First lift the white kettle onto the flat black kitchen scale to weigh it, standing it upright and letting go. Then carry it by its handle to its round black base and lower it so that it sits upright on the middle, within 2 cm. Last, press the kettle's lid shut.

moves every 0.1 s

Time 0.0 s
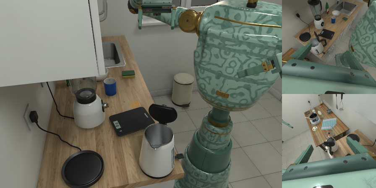C536 R515562446495559419400503508110e493565549 L583580398440562550574520564110e670596371

R500500500500500500487
R500503500501500499500
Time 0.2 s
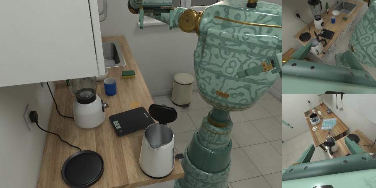C536 R515562446495559419400503508099e493565549 L583580398440562550574520564110e670596371

R500508500502501497500
R500517500504503493500
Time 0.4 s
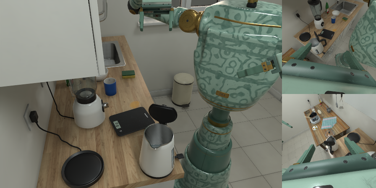C536 R515564446496560420401505509097e493566548 L583580398440562550574520564110e670596371

R500527500506504489500
R500534500507505486500
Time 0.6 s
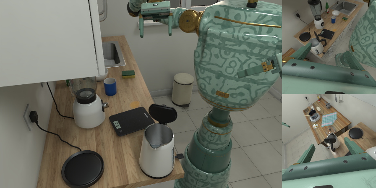C536 R515571446500564424402515513097e492569548 L583580398440562550574520564110e670596371

R499538500508505485500
R499541500509505484500
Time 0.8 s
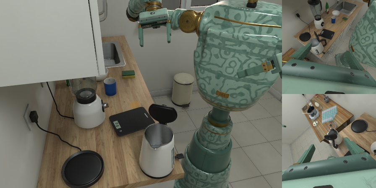C536 R514578446503568426404523517097e490575546 L583580398440562550574520564110e670596371

R500541500509506484500
R501540500510506484500
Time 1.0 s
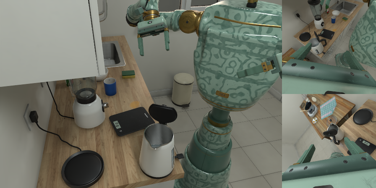C536 R514587445509572431409533523097e490581544 L583580398440562550574520564110e670596371

R501540500510506485500
R500540501509506485500
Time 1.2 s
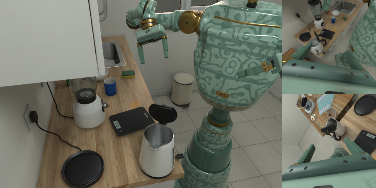C536 R514595445515575436414542529097e490585544 L583580398440562550574520564110e670596371

R500540501509506484500
R500539500509505484500
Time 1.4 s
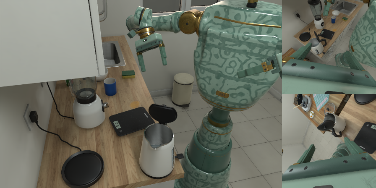C536 R514606445523577441423552538097e491591544 L583580398440562550574520564110e670596371

R500539500509505484500
R500539500509506484500
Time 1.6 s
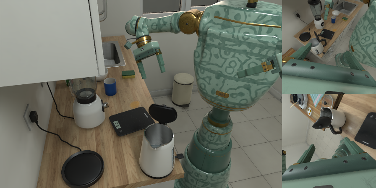C536 R514615445531578445431558544097e492594543 L583580398440562550574520564110e670596371

R501539500509506485500
R501538500510506485500
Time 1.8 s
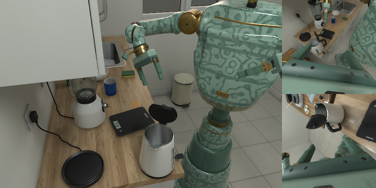C536 R514623445538578449441562551097e493598543 L583580398440562550574520564110e670596371

R501538500510506484500
R501538500509505484500
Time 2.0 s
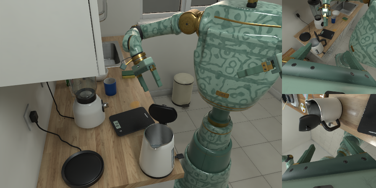C536 R514631445545576453451565558097e493602542 L583580398440562550574520564110e670596371

R501538500509505485500
R500537500509506485500
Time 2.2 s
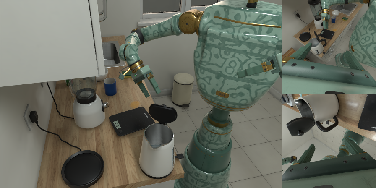C536 R514640444552573457461566564097e495607540 L583580398440562550574520564110e670596371

R500537499509506484500
R501537499509506484500
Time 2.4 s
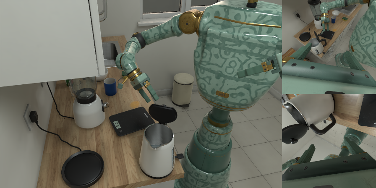C536 R514648444560569459473566570097e496611538 L583580398440562550574520564110e670596371

R501537499509506485500
R500535499509505486500
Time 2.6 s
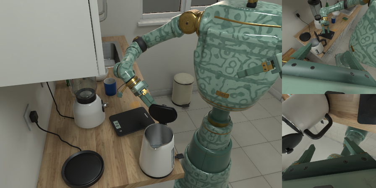C536 R514656444566565461483563576097e498616536 L583580398440562550574520564110e670596371

R500532499508505486500
R501525499506504489500
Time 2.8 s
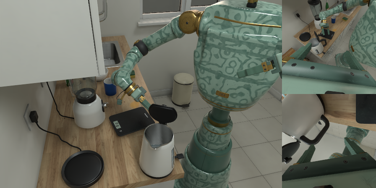C536 R514663443571559462492560580097e499620533 L583580398440562550574520564110e670596371

R501517500504503493500
R500509500502502497500
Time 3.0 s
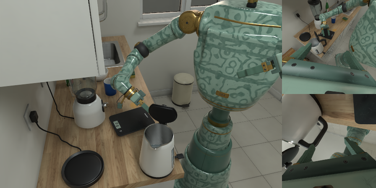C536 R514665443573557462496559581097e500622531 L583580398440562550574520564110e670596371

R500502500501500499500 L501499501
hold
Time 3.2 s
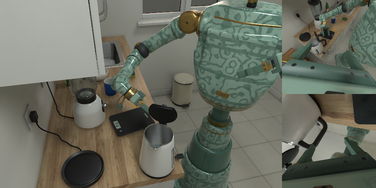C536 R514666443573557463496558581097e500623530 L583580398440562550574520564110e670596371

hold
R501500500
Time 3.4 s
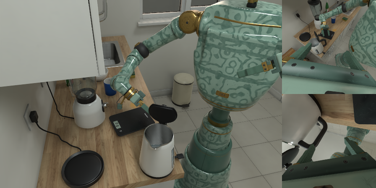C536 R514666443573557463496558581097e500622530 L583580398440562550574520564110e670596371

R503502497498500500500
R506504493496499499500
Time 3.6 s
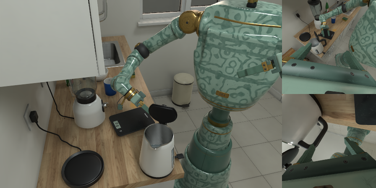C536 R515667442573556462496560580097e501623530 L583580398440562550574520564110e670596371

R510508486493498497500
R514511479491497496500
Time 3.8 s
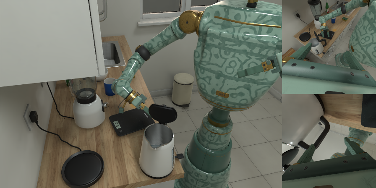C536 R517669439576552460496564577097e502625528 L583580398440562550574520564110e670596371

R517513476489496496500
R518513476489496496500
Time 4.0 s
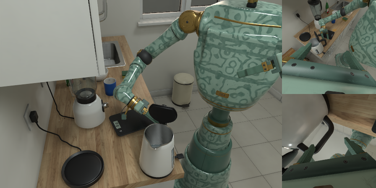C536 R521672433579546459496570571097e504629523 L583580398440562550574520564110e670596371

R518512480493498497500e514517481
R518511485496499499500
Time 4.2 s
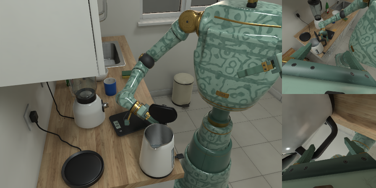C536 R525674429580542458497574568097e507633518 L583580398440562550574520564110e670596371

R519510489
R518509491
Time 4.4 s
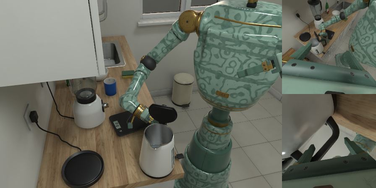C536 R529676427580542458496574567097e510635516 L583580398440562550574520564110e670596371

R515507493
R511505495
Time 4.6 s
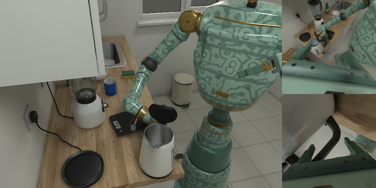C536 R532678425580542458496574567097e511637515 L583580398440562550574520564110e670596371

R506503497
hold
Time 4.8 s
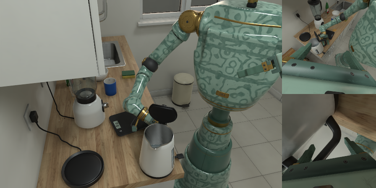C536 R533678425580542458496574567097e512637515 L583580398440562550574520564110e670596371

hold
R499499501500500500474
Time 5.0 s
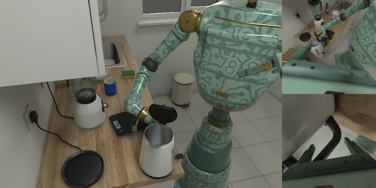C536 R533678425580542458496574567096e512637515 L583580398440562550574520564110e670596371

hold
R500500500
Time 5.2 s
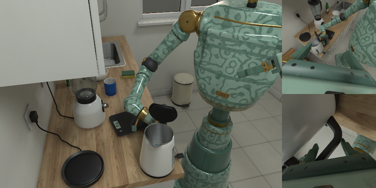C536 R532678424580542458496574567072e512637515 L583580398440562550574520564110e670596371

hold
R501500501499500500488
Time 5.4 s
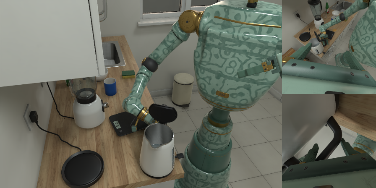C536 R532679425580543458496573568068e512637514 L583580398440562550574520564110e670596371

R501499501
R500493499
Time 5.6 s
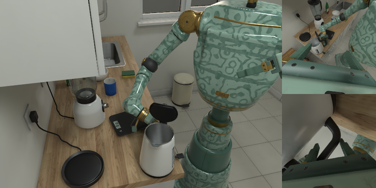C536 R533679425580543459497572569066e512637514 L583580398440562550574520564110e670596371

R500492499
R500490500
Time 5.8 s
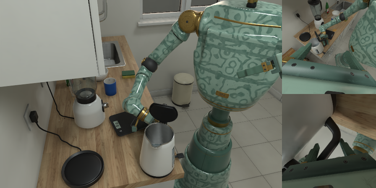C536 R533678425581543459497571570066e511637514 L583580398440562550574520564110e670596371

R500490500495500501504
R500489500
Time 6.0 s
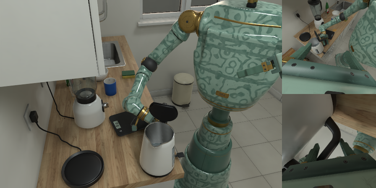C536 R533677425581543459497571570066e511637514 L583580398440562550574520564110e670596371

R500487500
R499485500495500502500
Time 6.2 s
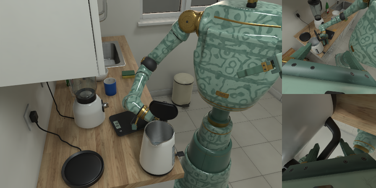C536 R533675425581543459497571570066e511636515 L583580398440562550574520564110e670596371

R499484500
R500484499
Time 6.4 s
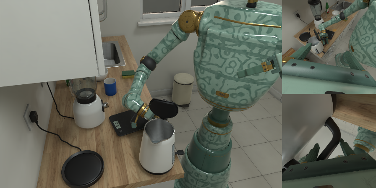C536 R533672425581543459497571570066e510636516 L583580398440562550574520564110e670596371

R500486499
R500489500
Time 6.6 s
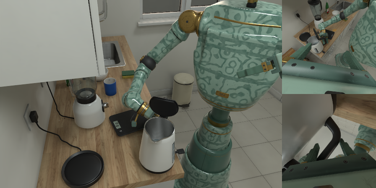C536 R533670425581543459497571570066e509635516 L583580398440562550574520564110e670596371

hold
hold
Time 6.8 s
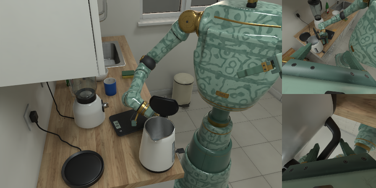C536 R533669425581543459497571570066e509635516 L583580398440562550574520564110e670596371

hold
R500496500
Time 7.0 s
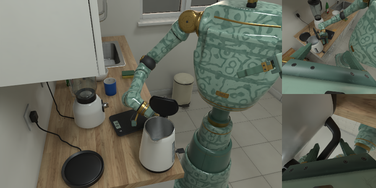C536 R533669425581543459497571570066e509635516 L583580398440562550574520564110e670596371

R499496503495501501500
R498495508495502501500
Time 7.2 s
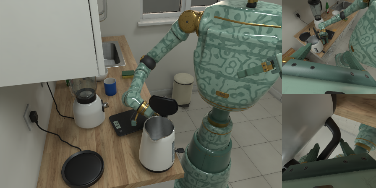C536 R532669425581543459498571570066e509635517 L583580398440562550574520564110e670596371

R496495517496505501500
R493494528497508501500
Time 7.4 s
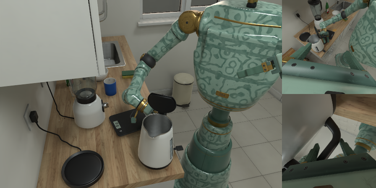C536 R532669428579542456500571570066e509635521 L583580398440562550574520564110e670596371

R491493538498512501500e511494552
R489493545498514501500
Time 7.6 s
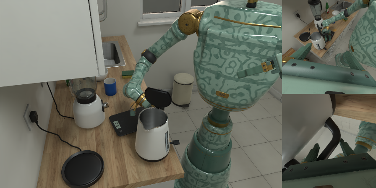C536 R529668438574543448509570571066e511633532 L583580398440562551575520564110e670596371

R488493548498514501500
R488493549498515501500
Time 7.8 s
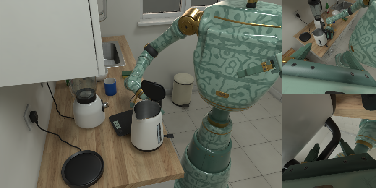C536 R526667449568542440518569570066e515629545 L583580398440562550574520564110e670596371

R488494549498515501500
R488495550498515502500e535480549
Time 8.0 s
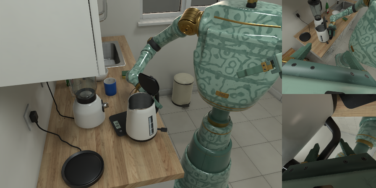C536 R523666459561542433527569567065e520624557 L583580398440562550574520564110e670596371

R488496549498514502500e540483542
R488498548498514503500
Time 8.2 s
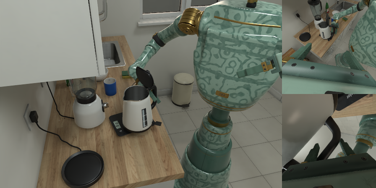C536 R521666470554542427534568564065e528621566 L583580398440562550574520564110e670596371

R491504540498512503500
R495512526498508503500 L501500500
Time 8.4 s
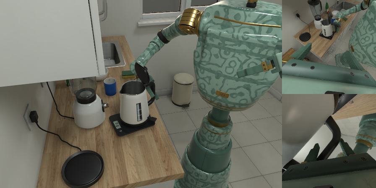C536 R519668478547542422540568561065e535617572 L583580398440562550574520564110e670596371

R497517513
R499515505
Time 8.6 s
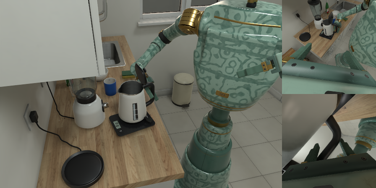C536 R518672480546542422542568560065e538618572 L583580398440562550574520564110e670596371

R500511501
R501508500
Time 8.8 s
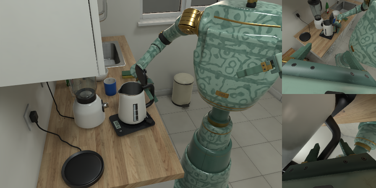C536 R518674480546541421540570559064e538619571 L583580398440562550574520564110e670596371

R501504501499500503533
R501501501
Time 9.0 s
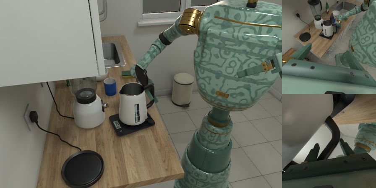C536 R518675480545541421540570559081e538620571 L583580398440562550574520564110e670596371

hold
hold
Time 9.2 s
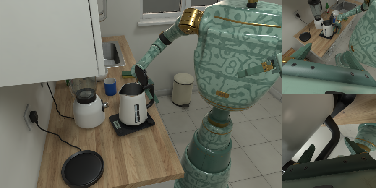C536 R518675480545541421539571559097e539620571 L583580398440562550574520564110e670596371

R499500502
R497497505
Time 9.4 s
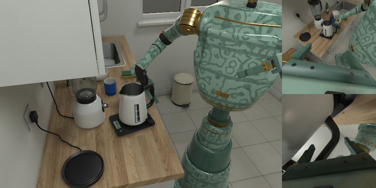C536 R518675480545542421539571559097e539620571 L583580398440562550574520564110e670596371

R496494508
R494492511
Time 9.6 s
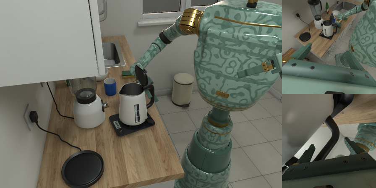C536 R517673482545542421539571559097e539619572 L583580398440562550574520564110e670596371

R494492512
R495493510
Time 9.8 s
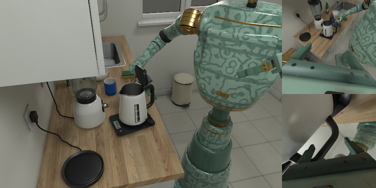C536 R515671485545542421539571559097e539617573 L583580398440562550574520564110e670596371

R497495506
hold
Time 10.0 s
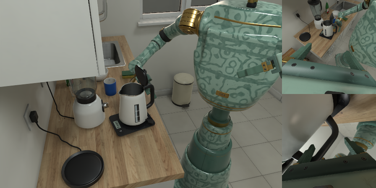C536 R515671486545542421539571559097e538616574 L583580398440562550574520564110e670596371

hold
R500500500
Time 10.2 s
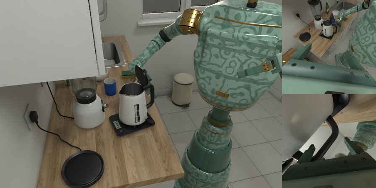C536 R515671486545542421539571559097e538616574 L583580398440562550574520564110e670596371

hold
hold
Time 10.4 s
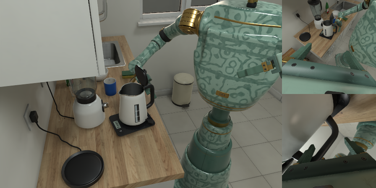C536 R515671486545542421539571559097e538616574 L583580398440562550574520564110e670596371

R501501498500501501500
R503503495500502502500
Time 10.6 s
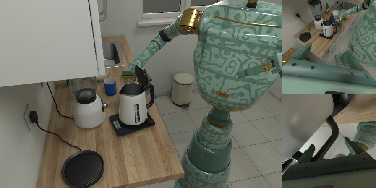C536 R515671485543542420539571559097e539616574 L583580398440562550574520564110e670596371

R505506491499503503500
R506507488498504503500
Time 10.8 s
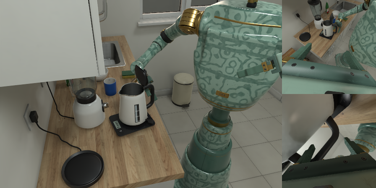C536 R516672483541542419538572558097e541617574 L583580398440562550574520564110e670596371

R505506489499504503500
R503504493499503502500
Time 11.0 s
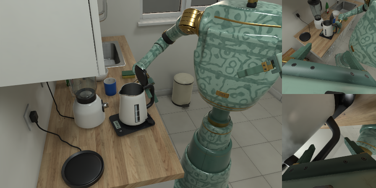C536 R517674481537542417538574555097e543619573 L583580398440562550574520564110e670596371

hold
R500500499
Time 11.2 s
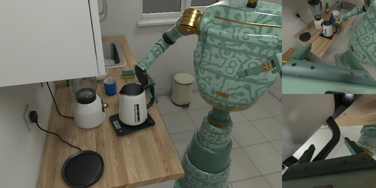C536 R517674480537542417539574554097e544620573 L583580398440562550574520564110e670596371

hold
R500500500500500500474
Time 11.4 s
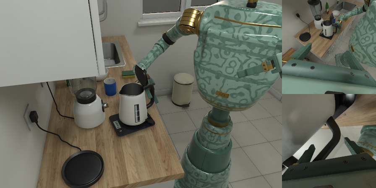C536 R517674480537542417539574555097e544620573 L583580398440562550574520564110e670596371

hold
hold
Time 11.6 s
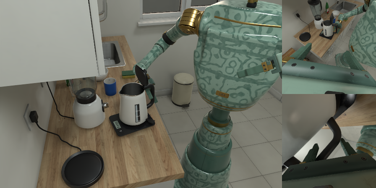C536 R517674480537542417539574554071e544620573 L583580398440562550574520564110e670596371

hold
R501499501500500500489
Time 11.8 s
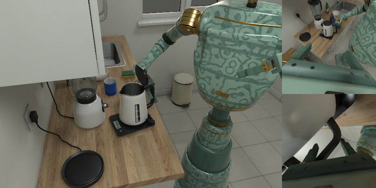C536 R517675480537542417540574555067e544620573 L583580398440562550574520564110e670596371

R501497501
R500493499499500502500
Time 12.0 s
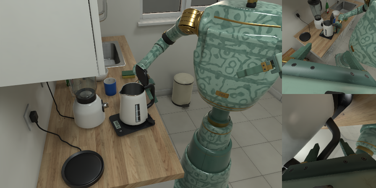C536 R517675480538542418541572556066e543620573 L583580398440562550574520564110e670596371

R500492499
R500491500
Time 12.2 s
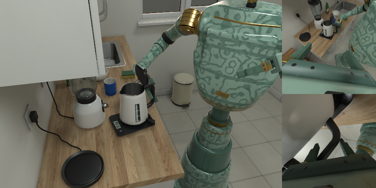C536 R517674480538543418541571556066e543619573 L583580398440562550574520564110e670596371

R499490500497500504504
R499488499
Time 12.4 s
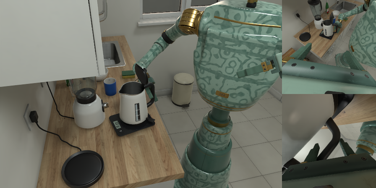C536 R517672480538543418542571557066e543619574 L583580398440562550574520564110e670596371

R500486499
R500485500
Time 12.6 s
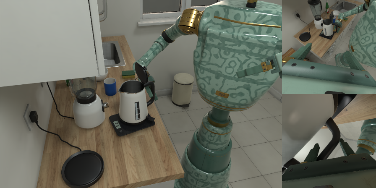C536 R517670480538543418542571556066e543618574 L583580398440562550574520564110e670596371

R500484500
R500485500
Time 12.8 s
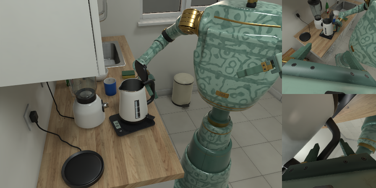C536 R517667480538543418542571556066e543616575 L583580398440562550574520564110e670596371

R500488500
R500491500
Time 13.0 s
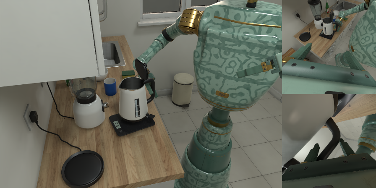C536 R517666480538543418541572556066e543616576 L583580398440562550574520564110e670596371

hold
hold
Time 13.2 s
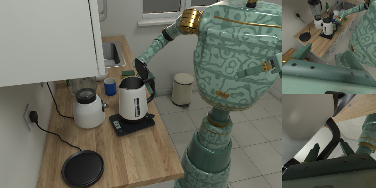C536 R517665480538543418541572556066e543615576 L583580398440562550574520564110e670596371

hold
R498497495
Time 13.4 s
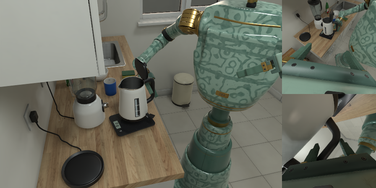C536 R517665480538542418542571556066e543615576 L583580398440562550574520564110e670596371

R496497489498501504500
R492497482498502504500e498512492
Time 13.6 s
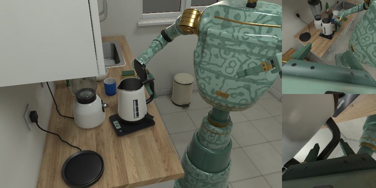C536 R516665477538543418543571557066e541616575 L583580398440562550574520564110e670596371

R489497475497503504500
R485496466497504505500
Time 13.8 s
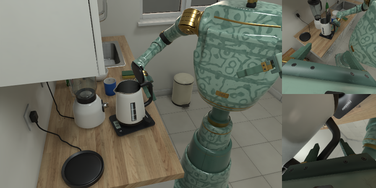C536 R513665471536543417545570556066e539620572 L583580398440562550574520564110e670596371

R482496458497505505500
R479496454497506505500
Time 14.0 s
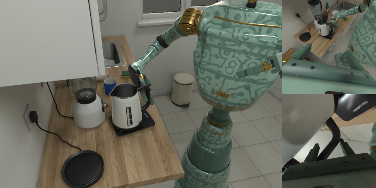C536 R510665461533543416547570554066e534623567 L583580398440562550574520564110e670596371

R478496453497506504500
R477496454497506505500
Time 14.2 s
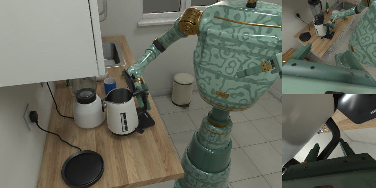C536 R505665451530543415550569553065e528627560 L583580398440562550574520564110e670596371

R476496454497506505500
R475496454497506505500e486518464
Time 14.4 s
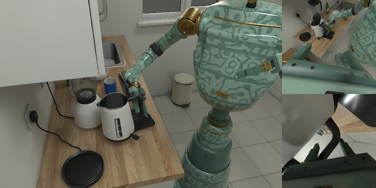C536 R500665441527543414553568551065e523631553 L583580398440562550574520564110e670596371

R475496455497506505500
R475496455497507506500
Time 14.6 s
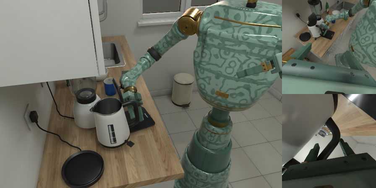C536 R496666434525543413554568549065e520634544 L583580398440562550574520564110e670596371

R474495455497507506500
R473495455497506506500
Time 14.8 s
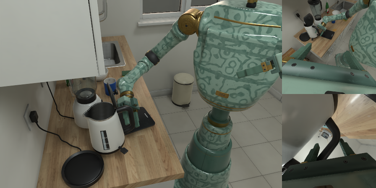C536 R489665421520543412557568546065e516636535 L583580398440562550574520564110e670596371

R473495456498506506500
R473496457498506506500
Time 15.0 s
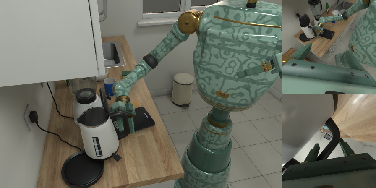C536 R483665411516543411559568544065e513637525 L583580398440562550574520564110e670596371

R472495457498506506500
R472495459498506506500
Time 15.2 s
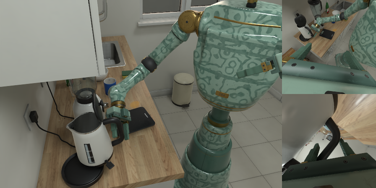C536 R477665402513543411561567542065e511637515 L583580398440562550574520564110e670596371

R473496461498506506500
R477499468498505506500
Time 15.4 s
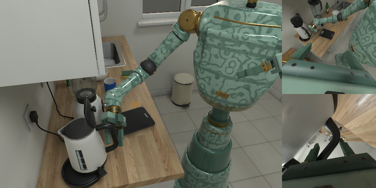C536 R471666394509543410563567539065e509635504 L583580398440562550574520564110e670596371

R482502476498504506500
R490504487
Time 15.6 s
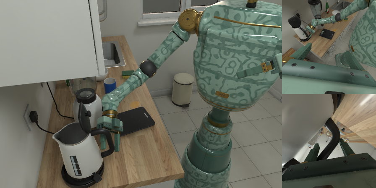C536 R468667390508543410563568537065e509634497 L583581398440562550574520564110e670596371

R497504496
R500501501
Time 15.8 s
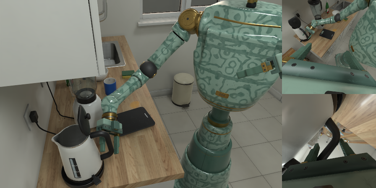C536 R467669389507543410563568537065e509634494 L583580398440562550574520564110e670596371

hold
hold
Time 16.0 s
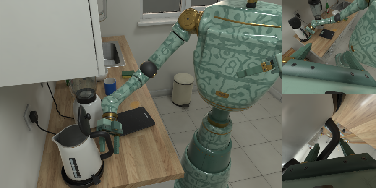C536 R467669389506543410563568537065e510634494 L583580398440562550574520564110e670596371

hold
hold
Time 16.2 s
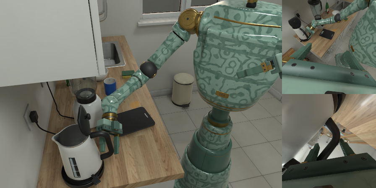C536 R467669389506543410563568537065e510634494 L583580398440562550574520564110e670596371

hold
R500499502499499506500
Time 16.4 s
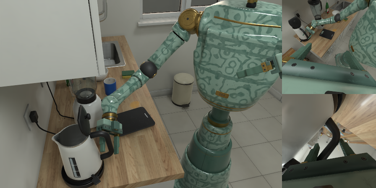C536 R467669389506543410563568537065e510634494 L583580398440562550574520564110e670596371

R500502503499498507500
R501506504499498508500
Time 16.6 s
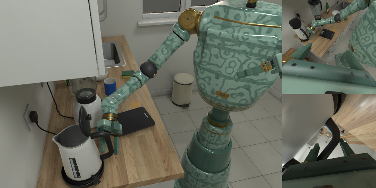C536 R467671389507543410562569538065e510634494 L583580398440562550574520564110e670596371

R501507504
R501507503499499505500
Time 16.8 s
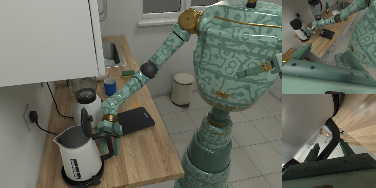C536 R467673390507543410559571538065e510634494 L583580398440562550574520564110e670596371

R501505502499499503500
R501505501500500501500
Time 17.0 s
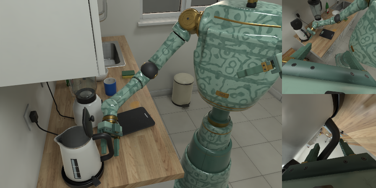C536 R467674390507542410559571538064e511634493 L583580398440562550574520564110e670596371

R501505502500500500533
R501505502
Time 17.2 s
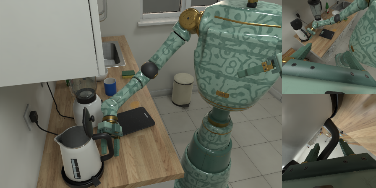C536 R467675390508542410560571538080e511634492 L584580398440562550574520564110e670596371

hold
hold
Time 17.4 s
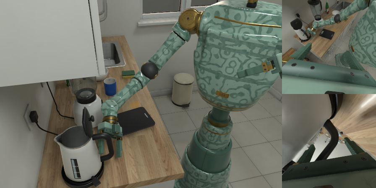C536 R467675390507542409559571538097e511634492 L583580398440562550574520564110e670596371

hold
hold
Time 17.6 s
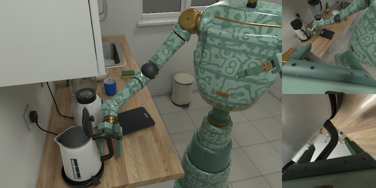C536 R467676390507542409559571538097e511634492 L583580398440562550574520564110e670596371

hold
R500497506
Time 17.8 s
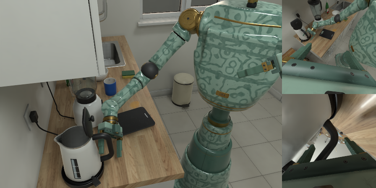C536 R467676390507542409559571538097e511634492 L583580398440562550574520564110e670596371

R499494512
R497489522e499505524
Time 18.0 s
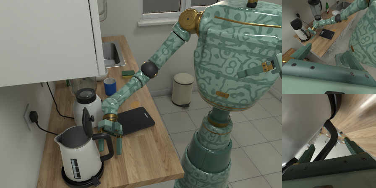C536 R467674394507542410559571538097e511635496 L583580398440562550574520564110e670596371

R497485529501500500460
R497481531501500503460
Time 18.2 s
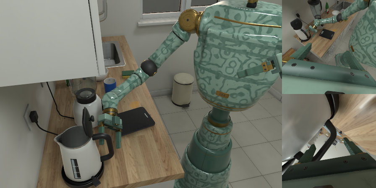C536 R467670400507543410559571538076e510636503 L583580398440562550574520564110e670596371

R498478527502500506460
R500474516504500511460
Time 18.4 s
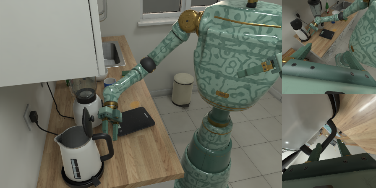C536 R466666406504545411555574540037e509635511 L583580398440562550574520564110e670596371

R502472506505500516460
R503472501506501518484
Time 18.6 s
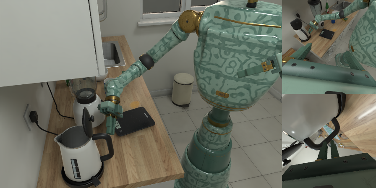C536 R467659406498549413545579543003e507633516 L583580398440562550574520564110e670596371

R502472501506501517500
R500471500506500517500
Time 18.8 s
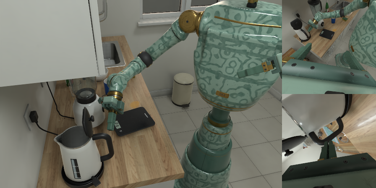C536 R468653407490552415535582546003e505631519 L583580398440562550574520564110e670596371

R497471499506500517500
R492471496506499517500
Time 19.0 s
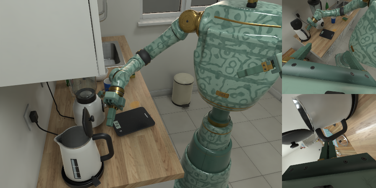C536 R467647406484554418524583550003e502628519 L583580398440562550574520564110e670596371

R488471493507499517500
R485471492508499517500
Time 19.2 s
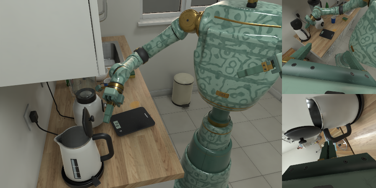C536 R464641405477556421513583555003e499625517 L583580398440562550574520564110e670596371

R483471491507498516500
R479472491507498516500
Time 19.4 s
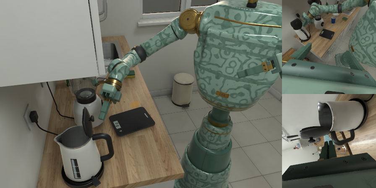C536 R460635403471557423502581559003e496621514 L583580398440562550574520564110e670596371

R476475491506499514500
R471484492504499509500
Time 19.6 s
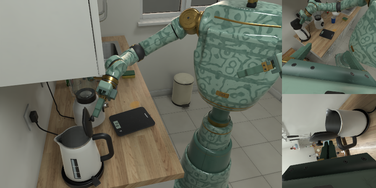C536 R455630401466557425494578563003e494617510 L583580398440562550574520564110e670596371

R468494493502499504500
R467503494
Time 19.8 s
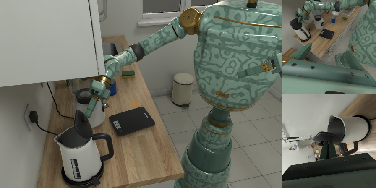C536 R449630399466558426492577563003e492615507 L583580398440562550574520564110e670596371

R468509495
R473514496
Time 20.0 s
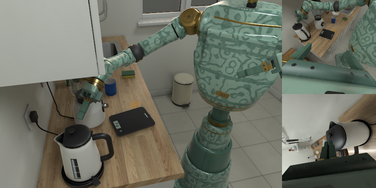C536 R440632398465558426492577563003e492614503 L583580398440562550574520564110e670596371

R478518497
R483519498
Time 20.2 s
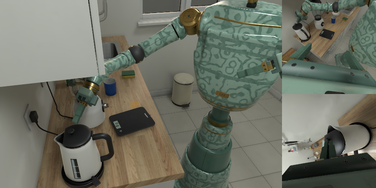C536 R436636397465557426492577563003e493614500 L583580398440562550574520564110e670596371

R488518499500500500500
R493514500
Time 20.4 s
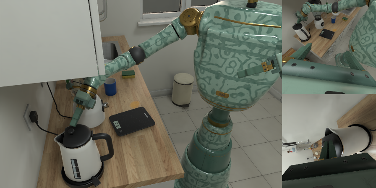C536 R433640397466557426492577563003e493615497 L583580398440562550574520564110e670596371

R497511500
R499511501
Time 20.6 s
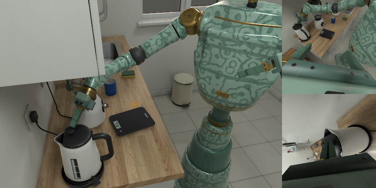C536 R433641397465557425491577563002e494615497 L584580398440562550574521564110e670596371

R499512500
R499511500
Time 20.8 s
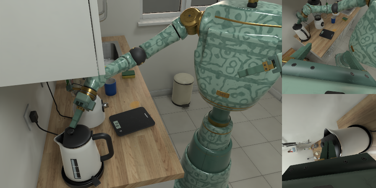C536 R433641397465556425491578562002e494616496 L584580398440562550574521564110e670596371

hold
hold
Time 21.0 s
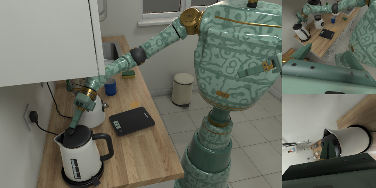C536 R433642397465556425491578562002e494616496 L584580398440562550574520564110e670596371

hold
R500503501
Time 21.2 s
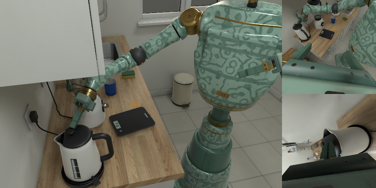C536 R433642397465556425491578562002e494616496 L584580398440562550574520564110e670596371

R502496501
R505485503
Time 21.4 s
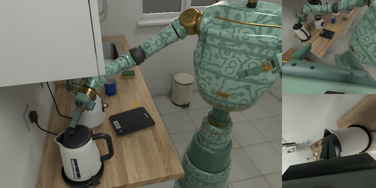C536 R433641397465557426492577563003e494616497 L583580398440562550574520564110e670596371

R511474505500499500540
R521470510500496500540
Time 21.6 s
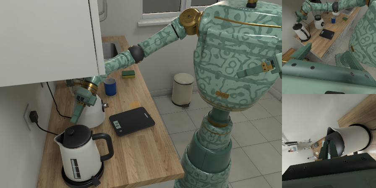C536 R436634398466557425491577563024e493614500 L583580398440562550575520564110e670596371

R531476513500492500540
R539483517500489500531
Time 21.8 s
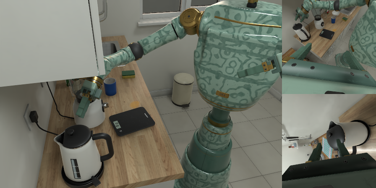C536 R444630401471557423487577562063e491613506 L584580398440562550574520564110e670596371

R544489518500487499500
R543492518500487499500
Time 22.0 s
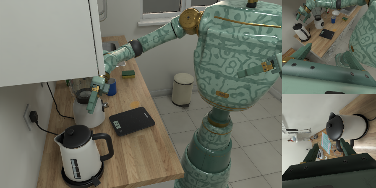C536 R453628405478557421481577561070e491612513 L583580398440562550574520564110e670596371

R538493515500489499500
R528495511500492500500
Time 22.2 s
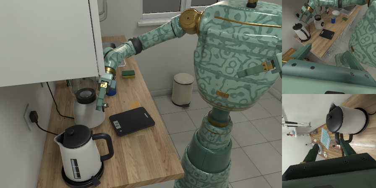C536 R461626408484558420477577560070e491611519 L583580398440562550574520564110e670596371

R517497507500495500500
R508498503500497499500
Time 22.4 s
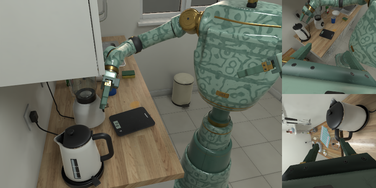C536 R463626410486557419475577559070e491611522 L583580398440562550574520564110e670596371

R503499501
hold
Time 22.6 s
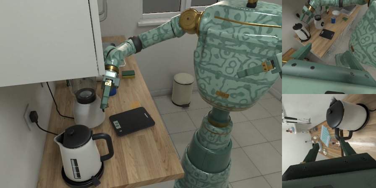C536 R464626410487558419475577559070e491611522 L583580398440562550574520564110e670596371

hold
hold
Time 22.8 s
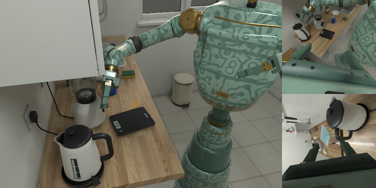C536 R464626410487558419475577559070e491611522 L583580398440562550574520564110e670596371

hold
hold
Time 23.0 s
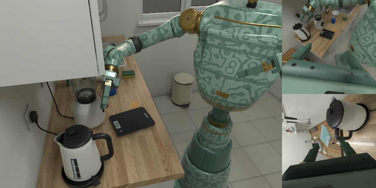C536 R464626410487558419475577559070e491611522 L583580398440562550574520564110e670596371

hold
hold
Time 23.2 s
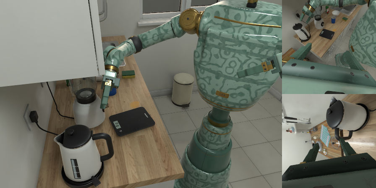C536 R464626410487558419475577559070e491611522 L583580398440562550574520564110e670596371

done
